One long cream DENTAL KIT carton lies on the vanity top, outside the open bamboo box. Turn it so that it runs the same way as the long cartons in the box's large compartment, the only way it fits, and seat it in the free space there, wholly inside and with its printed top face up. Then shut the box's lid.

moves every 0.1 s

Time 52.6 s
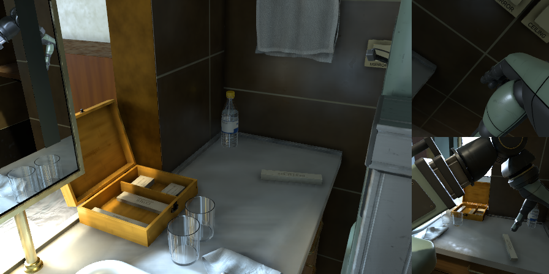C524 R626583482500600500546500589096t515488623i521606624m504606625r487607622e618545434

R500501500
R496505503499499500500t500501500i500499500r500498500
R489511506497496500500t500509502i500495501m500497500r500495500
R476521512495492499500t500501500i500499500m500498500r500499500
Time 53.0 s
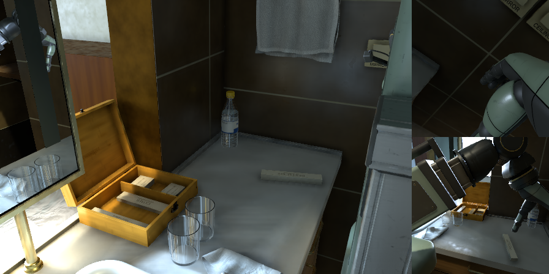C524 R624585483500600498544502590096t515493624i521602625m504605625r488603622e617546435

R462532516495488498500t500502501i500498501m500496500r500497500
R450541519496485496500t500503500i500495500m500493500r500495500
R442547518497483495500t500507500i500491500m500491500r500491500
R441549515497482495500t500509500i500490500m500490500r500490500
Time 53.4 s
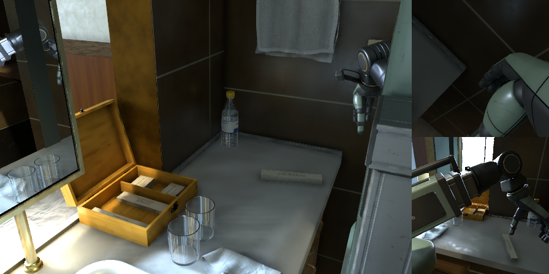C524 R608598489506600493528505596083t515498624i521595625m504596625r488596622e607554441

R443548513497482495500t500509500i500491500m500490500r500490500
R451542510498485496500t500510500i500490500m500489500r500490500
R460534508498488497500t500510500i500496500m500495500r500495500
R474523505499492499500t500505500i500495500m500495500r500495500
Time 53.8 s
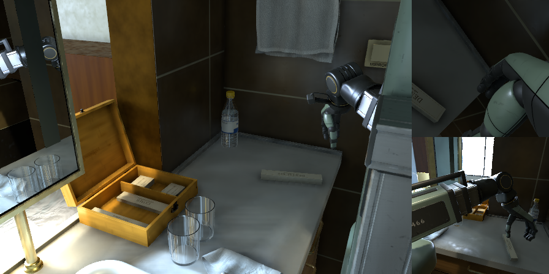C524 R592612492513599492512507599061t515510624i521585625m504585625r488586622e594564445

R487512503t500504500i500496500m500496500r500496500
R495505501500498500500t500507500i500495500m500497500
Rt501519498i500489499m500494499
R500501500t500499500i500499500m500499500
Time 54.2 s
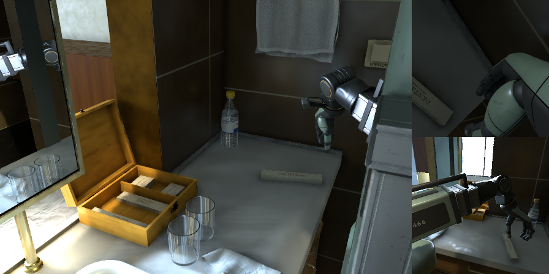C524 R589613492514599492509507599046t515519624i521578625m504581625r488582622e592566446

Ri500503500
hold
hold
R502501501t500499500
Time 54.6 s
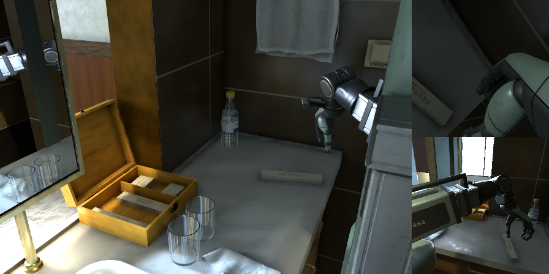C524 R589613492514599492509507599054t515512624i521581625m504581625r488582622e592566446

R502502501
hold
hold
hold
R491509503503501502500t500501500
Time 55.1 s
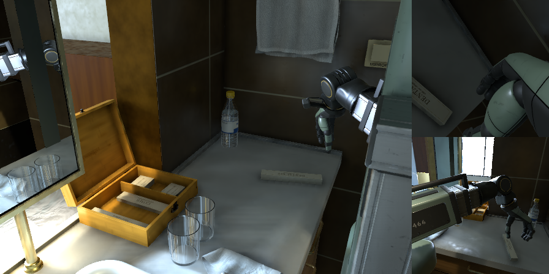C524 R590613493514599492509507599054t515512624i521581625m504581625r488582622e592567446

R481519506505502503500t500502500i500499500m500499500r500498500
R467532510509504505500t500505500i500497500
R459540513511505507500t500501500i500499500r500499500
R456544513512506507500t500503500i500498500m500498500r500499500
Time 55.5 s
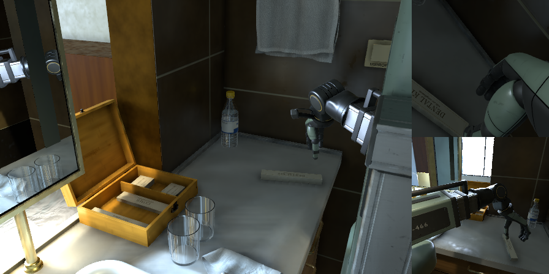C524 R582620495510599498512501599050t515515624i521579625m504580625r488580622e586575445

R459544512512505507500t500501500r500498500
R469542509509504505500t500503500i500498500m500499500
R480539506506502503500t500508499i500496500m500498500r500498500
R489535503503501502500t499500500i500499500
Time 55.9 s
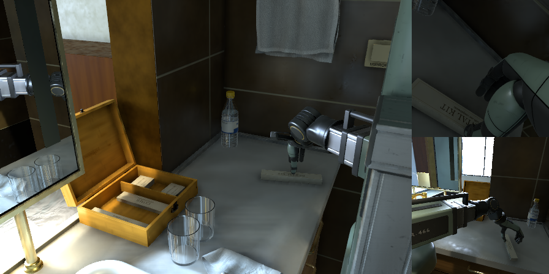C524 R568636500503599511518489598043t515519624i521577625m504578625r488578622e577588445

R495530501t500497500m500499500
R498521500
hold
hold
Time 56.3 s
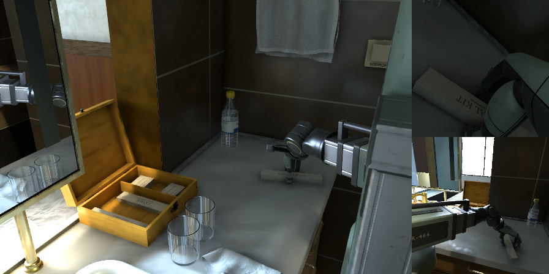C524 R567644500502599512519488597045t515516624i521577625m504577625r488578622e576595445

hold
hold
Rt500503500i500497500m500497500r500496500
Rt500505500i500495500m500495500r500495500
Ri500495500m500495500r500495500
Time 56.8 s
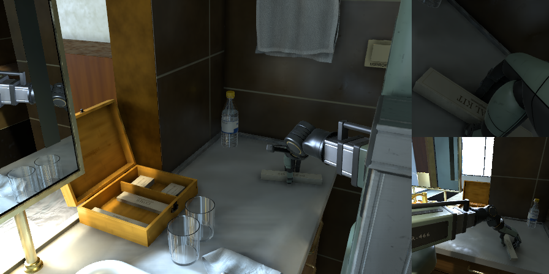C524 R567644500502599512519488597040t515519624i521574625m504574625r488575622e576595445

Rt500504500i500495500m500495500r500495500
Rt500504500i500495500m500495500r500495500
Rt500504500i500495500m500495500r500495500
Rt500504500i500495500m500495500r500495500
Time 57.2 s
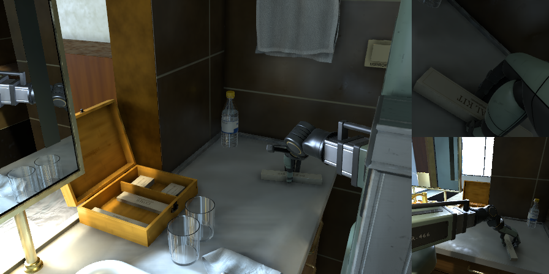C524 R567644500502599512519488597030t515523624i521568625m504568625r488568622e576595445

Rt500499500i500501500m500498500r500495500
Rt500505499i500498499m500500499r500499500
Rt501510498i500496499m500499499r500499499
Rt501512498i500495499r500498499
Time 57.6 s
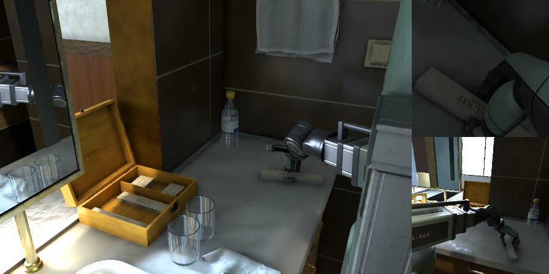C524 R567644500502599512519488597028t516524624i521567625m504567625r488566622e576595445

Ri500494499m500497499r500498499
R501495500500499500500t500510498
R501484500500497500500
R501469500500494500500r500499500
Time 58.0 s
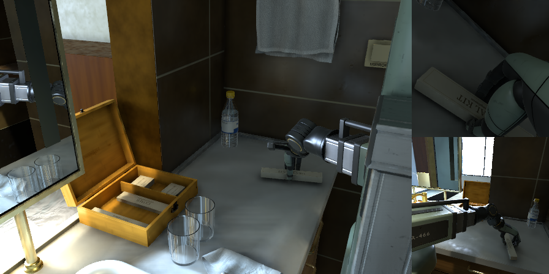C524 R567641500502599512517488598028t516524624i521567625m504567625r487566621e577593445

R501454500500491500500
R497445499500486500500
R490442496500480500500
R480450492500475500500
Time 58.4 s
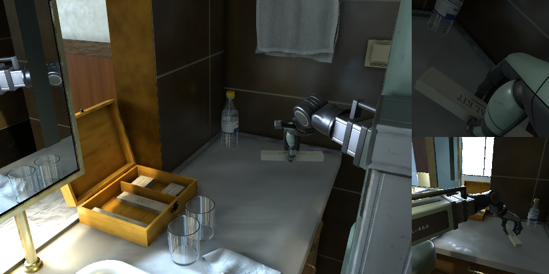C524 R565623499500599512499488599028t516524624i521567625m504567625r487566622e580580444

R472462489500472500500
R466476487500470500500
R461488485500469501500
R459495484500468501500
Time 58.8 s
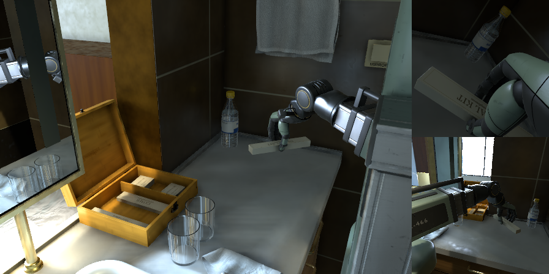C524 R555614496497599511469488594028t516524624i521567625m504567625r487566622e580571443

R457500484500468501500
R457501484500468501500
R456502484500468501500t499510498
R457502483500468501500
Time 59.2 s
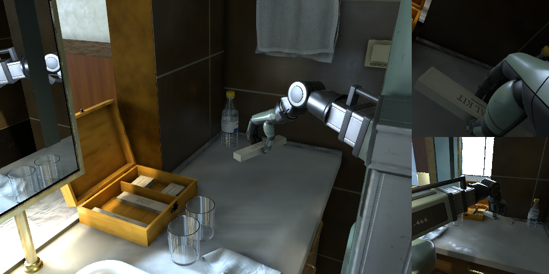C524 R538614489492599510433488573028t515524624i521567625m504567625r487566622e576571445

R456502483499468500500
R456502483499468500500
R456502484499468500500
R457502484499468501500
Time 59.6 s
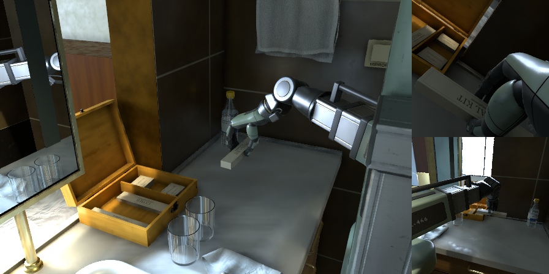C524 R523614483490599506411488544028t515524624i521567625m504567625r487567622e569570450

R456502484499469501500
R456502484500469501500
R456502483500468500500
R456502483500468500500
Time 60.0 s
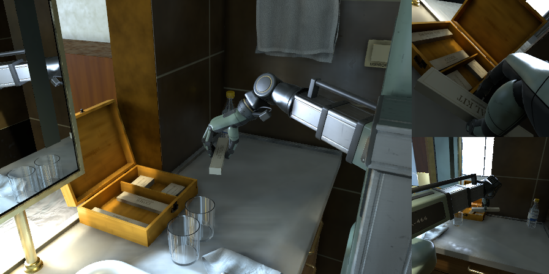C524 R508614478488599502401488508028t515524624i521567625m504567625r487567622e557570457

R456503483500468500500
R456503484500468501500
R456502484501469501500
R457501484501469501500
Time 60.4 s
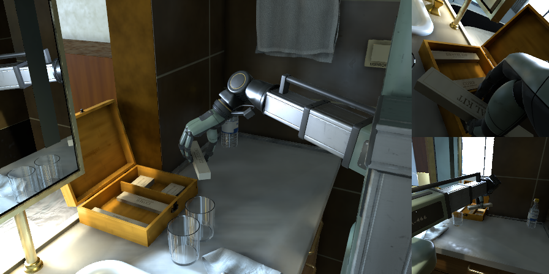C524 R493614472488599499405488471028t515524624i521567625m504567625r487567622e542570464

R457501483501469501500
R457501483501469501500
R456501483500469501500
R456502484500468500500
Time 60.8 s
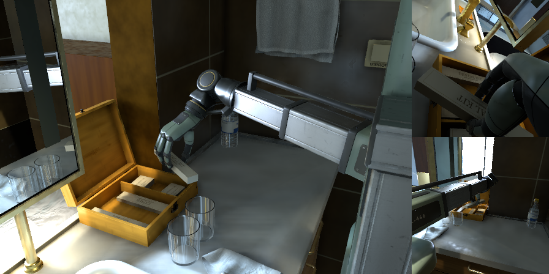C524 R479614467488599497419488442028t515524624i521567625m504567625r487567622e523570469

R456505484500468500500
R458510485499470499500
R462517486498474498500
R468523488497478497500
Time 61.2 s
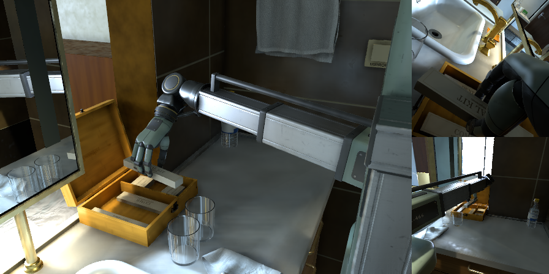C524 R463618461492599491448488416028t515524624i521567625m504567625r487567622e500572474

R474526490498483498500
R483523493499489498500
R491515497499494499500
hold
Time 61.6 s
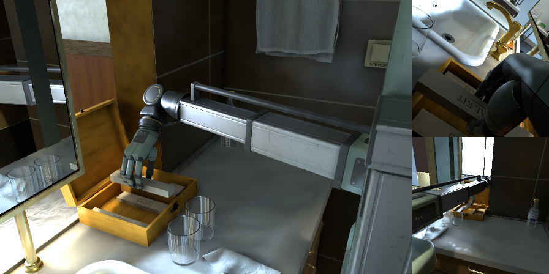C524 R458624458495599489459488410028t515524624i521567625m504567625r487567622e488578475

hold
hold
hold
R493506498t499510498i499494498m500498500r501498499
R486512493
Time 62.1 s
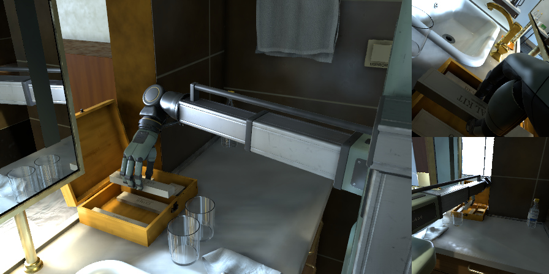C524 R457625458495599489460488409028t515524624i521567625m504567625r488566622e487579475

R482518489
R485521487
R491523488
R494524490r500499500
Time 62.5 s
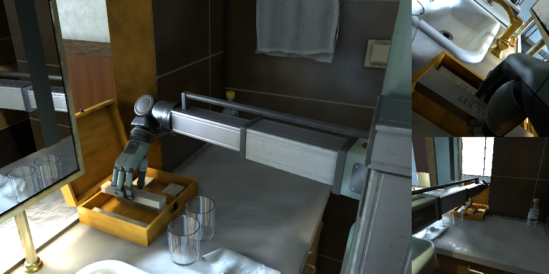C524 R452632454495599488459488410028t515524624i520567625m504567625r488566621e482585471

R497524493
R499523496
R501521499
R501519500t500508498i500496499
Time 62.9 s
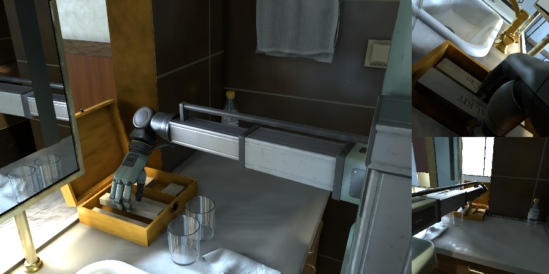C524 R451640452495599488459488410028t514524624i520567625m504567625r488567622e481592470

R501512500t500503500i500499500m500499500r500499500
Rt500499500i500501500m500501500r500501500
R501502500
Ri500501500m500501500r500501500
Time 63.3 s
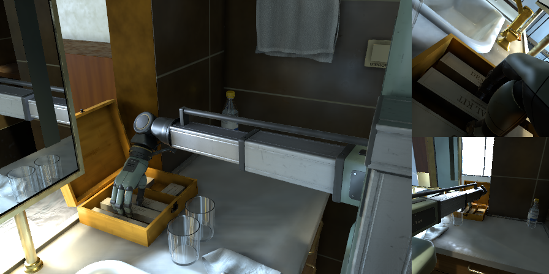C524 R451642452495599488459487410031t514522625i520568625m504568625r488568622e481594470

Rt500499500i500501500m500502500r500502500
Rt500497500i500503500m500504500r500503500
Rm500504500r500503500
hold
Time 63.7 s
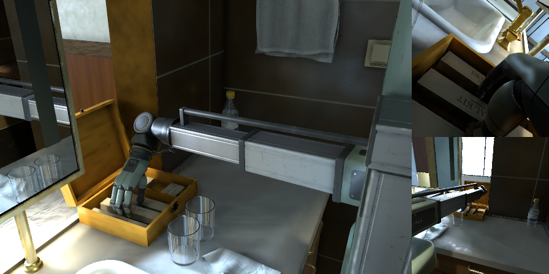C524 R451643452495599488459487410036t514520625i520571625m504571625r488571622e481594470

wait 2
Rt500501500m500501500r500502500
Ri500501500
hold
Rt501501500
Ri501501500
hold
R501494500
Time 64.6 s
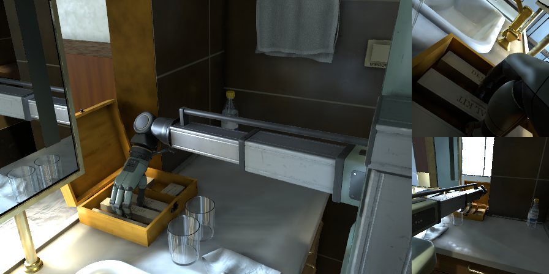C524 R451643452495599488459488410037t515521625i521573625m504573626r488573622e481594470

R501483500
R500477502501505500500t500498500i500502500m500502500r500502500
R500480505501512500500
R500489509502521499500t500497500i500503500m500503500r500503500
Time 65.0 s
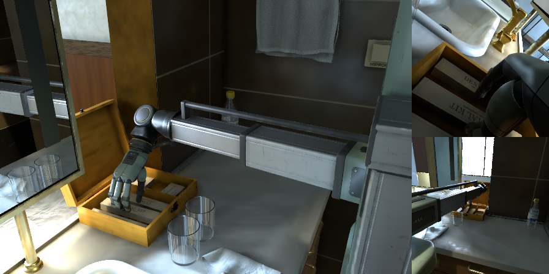C524 R451636453495599489455488412040t515520625i521574625m504575626r488575622e482589469

R500497511502527499500t500496500i500503500m500503500r500503500
R499501512502530498500t500497500
R499503512502532498500t500496500i500504500m500504500r500504500
R499503513502532498500t500498500i500502500m500502500r500502500
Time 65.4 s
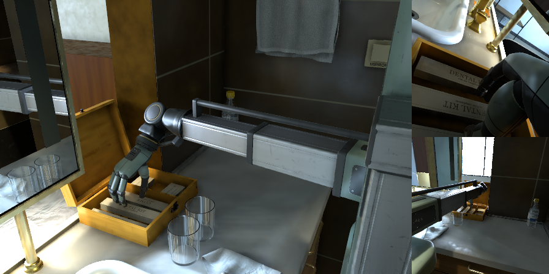C524 R450636457495600493428492431047t515516625i521578625m504578626r488578622e490588467

R499504513502532498500t500495500i500505500m500504500r500505500
R499504513502532498500t500498500i500502500m500502500r500502500
R498504513502532498500t500495500i500504500m500504500r500505500
R498504513502532498500t500498500i500502500m500502500r500502500
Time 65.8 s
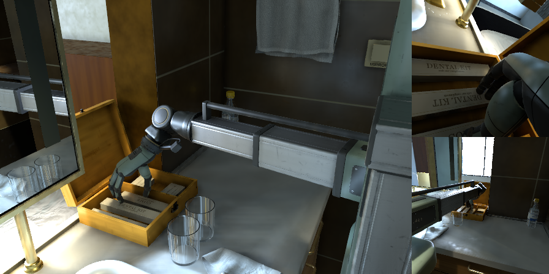C524 R449637462496600497407495463055t515512625i521582625m504582626r488582622e496588461

R498504513502532498500t500495500i500505500m500505500r500505500
R499504513501531498500t500498500i500502500m500502500r500502500
R499503512501528498500t500495500i500504500m500504500r500504500
R500503512501524498500t500498500i500502500m500502500r500502500
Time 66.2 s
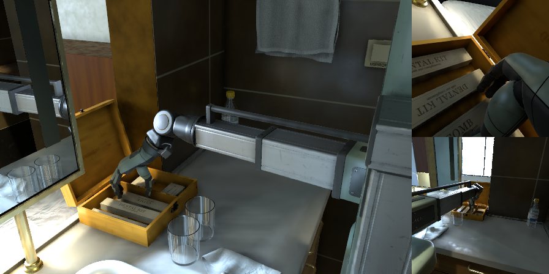C524 R449638466498600499400498495062t515508625i521585625m504585626r488586622e497588456

R501503511501519498500t500495500i500505500m500505500r500505500
R504503511500514499500
R506502512500509499500
R506502511
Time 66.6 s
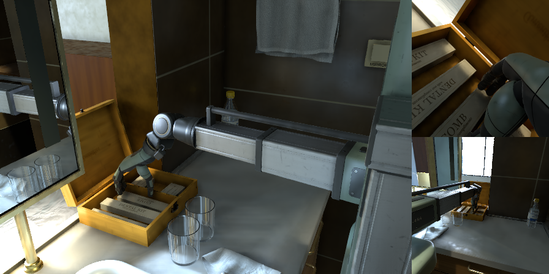C524 R449639470500600500402500519072t515503625i522591625m504591626r488591622e498588454

R504501507500502500500
hold
Rr498499500
hold
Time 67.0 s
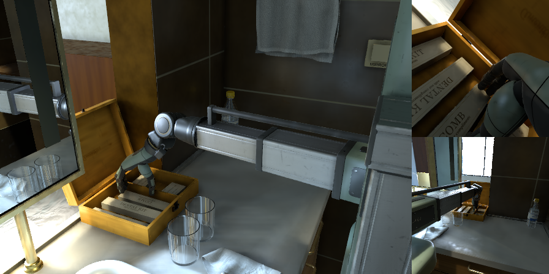C524 R450639472500600500402500520072t515503625i522591625m504591626r489592622e498588455

hold
Rr498499499
hold
hold
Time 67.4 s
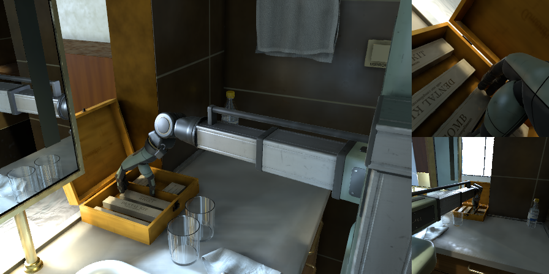C524 R450639472500600500402500520073t515503625i522591625m504591626r487591621e498588455

hold
hold
Rr499500501
hold
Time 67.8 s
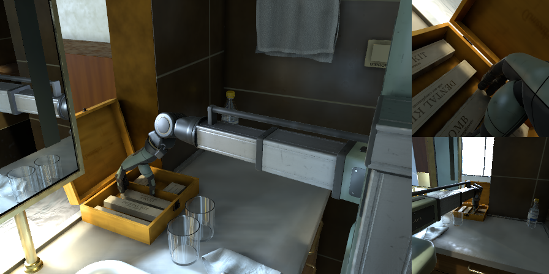C524 R450639472500600500402500520073t515503625i522591625m504591626r487591621e498588455

Rr500500501
R501501500
R501500499
R499495495
R498487492r501500500
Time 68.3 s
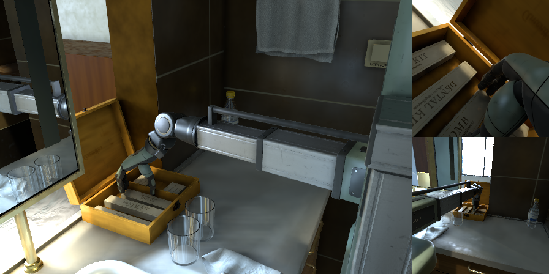C524 R450639471500600500402500520073t515503625i522591625m504591626r487591622e498588455

R500475492
R504463495501501502500
R509450500501504505500
R513440504502508510500
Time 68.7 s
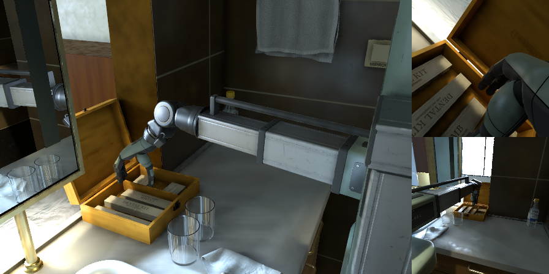C524 R451627470498600501402498522073t515503625i522591625m504591626r488591622e500579452

R515435509504512514500
R516434511505514517500
R515437512506515517500
R514443511506514516500
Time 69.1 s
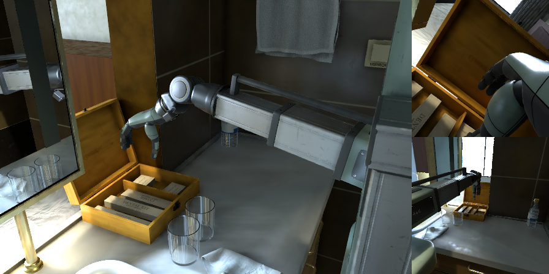C524 R455605473481598507409480535073t515503625i521591625m504591626r488591622e511565448

R511454508506512513500
R509467506505509510500
R505481503
R503492502
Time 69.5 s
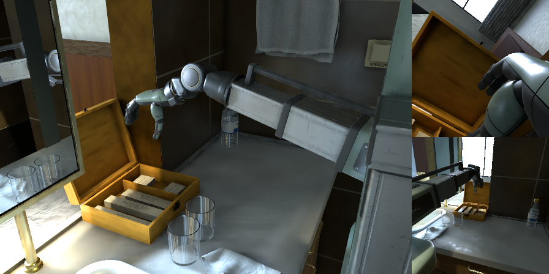C524 R457592476471594515416467544073t515503625i521591625m504591626r488591622e517558444

R501498501
hold
hold
R490496506501499502500
R478490513502499504500
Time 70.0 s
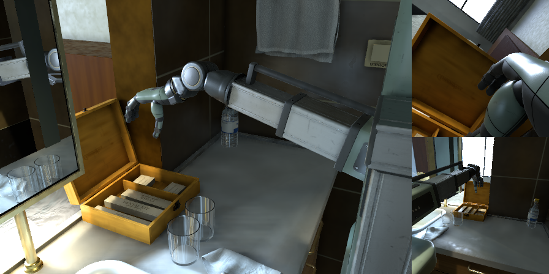C524 R457591476469594516417465544073t515503625i521591625m504591626r488591622e517558445

R462482522503498506500
R451478528504498508500
R445479531505498509500
R444485532504498509500
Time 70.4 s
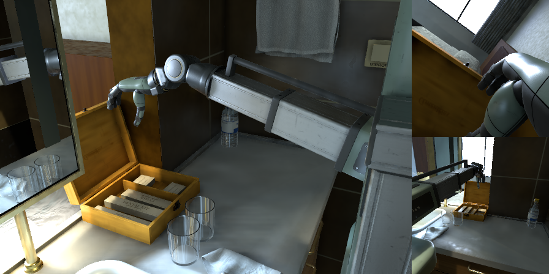C524 R444585483463591519419459541073t515503625i521591625m504591626r488591622e505555453

R446494530504499507500
R450504527503500506500
R461516520501500503500
R474525513500500500500
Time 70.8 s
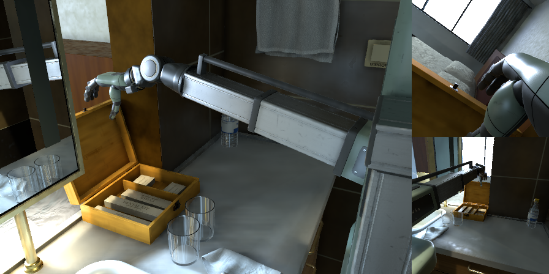C524 R424584494456587522422450538073t515503625i521591625m504591626r488591622e489558462

R487529507499500498500
R495529503499500497500
R499520501
hold
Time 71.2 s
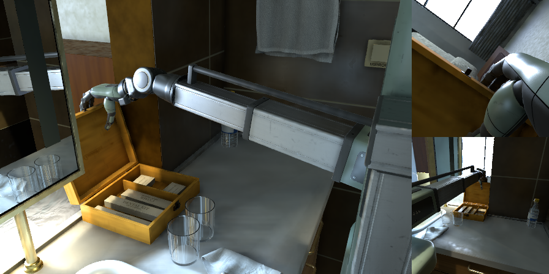C524 R420593496458588521421453539073t515503625i521591625m504591626r488591622e485564464

hold
R501501500
hold
hold
R511496495498500496500t500502500i500498500m500498500r500498500
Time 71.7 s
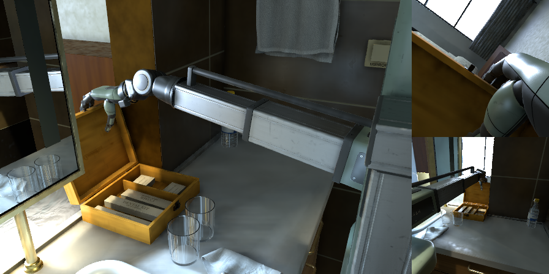C524 R420594496458588521421453539073t515503625i521591625m504591626r488591622e485565464

R521492490495500492500t500503500i499497500m500499499r500495500
R531489485494500489500t500500499i500498500m500499500r500500499
R536488483494500488500t500502500i500499500m500496500r500498500
R539489482495500489500t500504500m500495500r500496500
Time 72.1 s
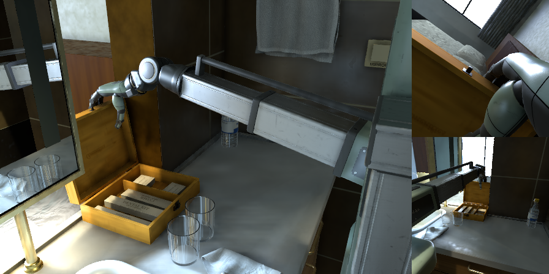C524 R429591492468593516416464541070t515505624i521590625m504588625r488589622e490558461

R540490482496500492500t500507500m500494500
R539493482498500495500t500505500m500495500r500495500
R538496482t500504500m500495500r500495500
R536501482500500500500t500504500m500495500r500495500
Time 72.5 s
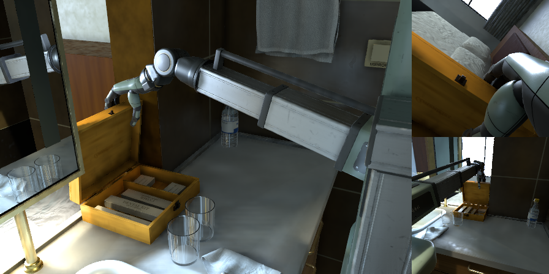C524 R444588485475596513414472542058t515512624i521589625m504581625r488581622e500553456

R536507482501500502500t500501500i500498500m500499500r500498500
R537514482502500505500t500505500i500494501m500499500
R538519482503500507500t500499500i500493500m500502500r500503500
R538524482504500508500
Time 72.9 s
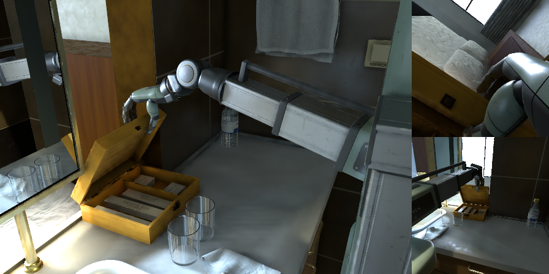C524 R456592478469594515416466541053t515513624i521582625m504581625r488581622e514558449

R536527483504500508500t500496500i500499500m500503500r500503500
R534532484504500508500t500495500i500503500m500504500r500504500
R531533486504500508500t500498500i500501500m500502500r500501500
R528536487503500507500t500496500i500504500m500504500r500504500
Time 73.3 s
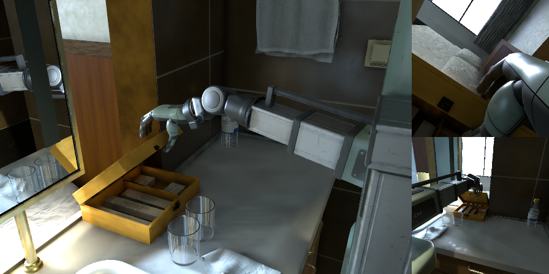C524 R467603473460590520420456539061t515508624i521584625m504584625r488585622e529571441

R524537489503500507500i500502500m500502500r500502500
R521537491503500506500t500495500i500505500m500505500r500505500
R517536492503500506500t500498500i500502500m500502500r500502500
R514534494502500505500t500496500i500505500m500505500r500504500
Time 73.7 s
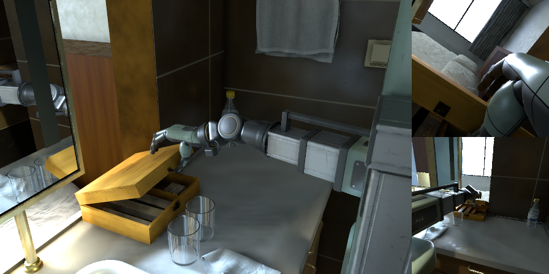C524 R473615470453585523423448537071t515502624i521588625m504588625r488589622e538584436

R511531495502500504500i500503500m500503500
R509528497t500497500i500505500m500504500r500504500
R508524497501500502500i500503500
R508519497
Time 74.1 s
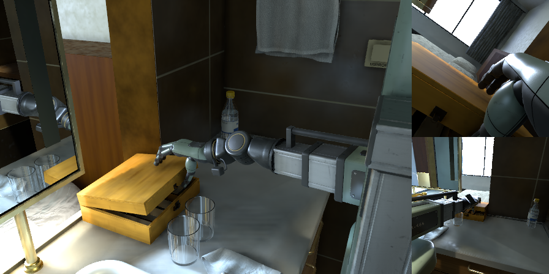C524 R476624469450583524425445537081t515496624i521593626m504593625r488593622e542594434

R509512496t499502500
R509508495
R510505495500500500500t500504501
R512504495t500505501
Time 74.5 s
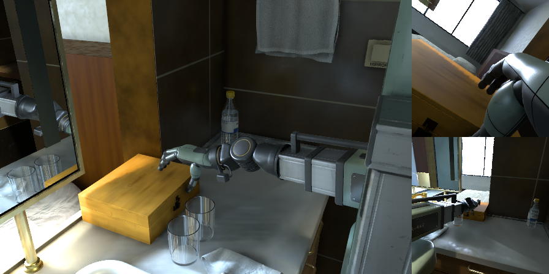C524 R479627467450583524425444537080t515498624i521593626m504593625r488593622e545597432

R513503494t500505501
R510502496t500502500
hold
R502501500t500499500
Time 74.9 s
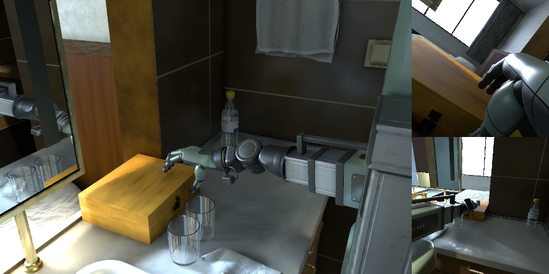C524 R482627466450583524425444537077t515501625i521593626m504593625r488593622e548597430

R501501500
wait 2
R502489499t500498500i500503500m500503500r500503500
R504475499
R507457497499500497500t500495500i500505500m500506500r500506500
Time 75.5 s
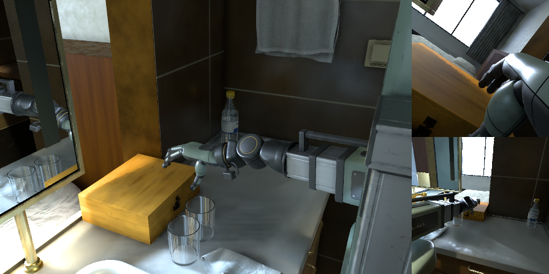C524 R482622465450583524425445537083t515498625i521596626m504595625r488596622e548594430

R509446496497500494500t500498500i500502500m500502500r500503500
R511441495494500489500t500496500i500504500m500504500r500504500
R513444495493500486500i500502500
R512453496493501486500t501495499i500504499m500506500r500505500
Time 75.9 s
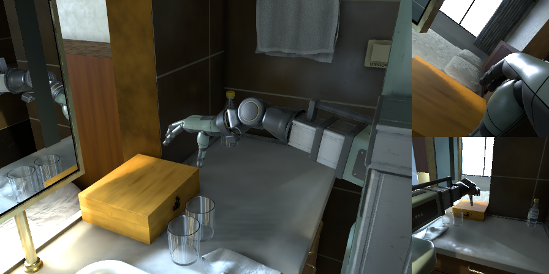C524 R486603463461590519419457539093t515493625i522601626m504600625r487601622e549575430

R510465497495501488500t501494499i500505499m500507500r500506500
R506479498
R503491499498500497500t500498499
hold
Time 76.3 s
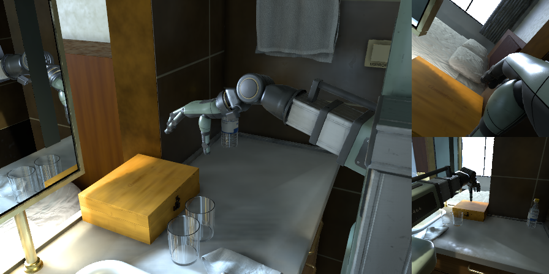C524 R488596462469594515416466542096t515488623i522606624m503606626r487607622e547563431

hold
R501501500500500500500
hold
hold
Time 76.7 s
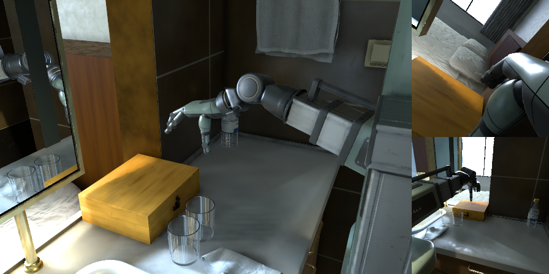C524 R489596462469594515416466542096t515488623i522606624m503607626r487607622e547563431

hold
hold
hold
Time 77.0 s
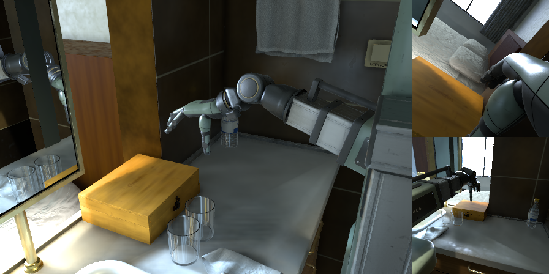C524 R489596462469594515416466542096t515488623i522606624m503607626r487607622e547563431

hold
hold
hold
hold
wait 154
done
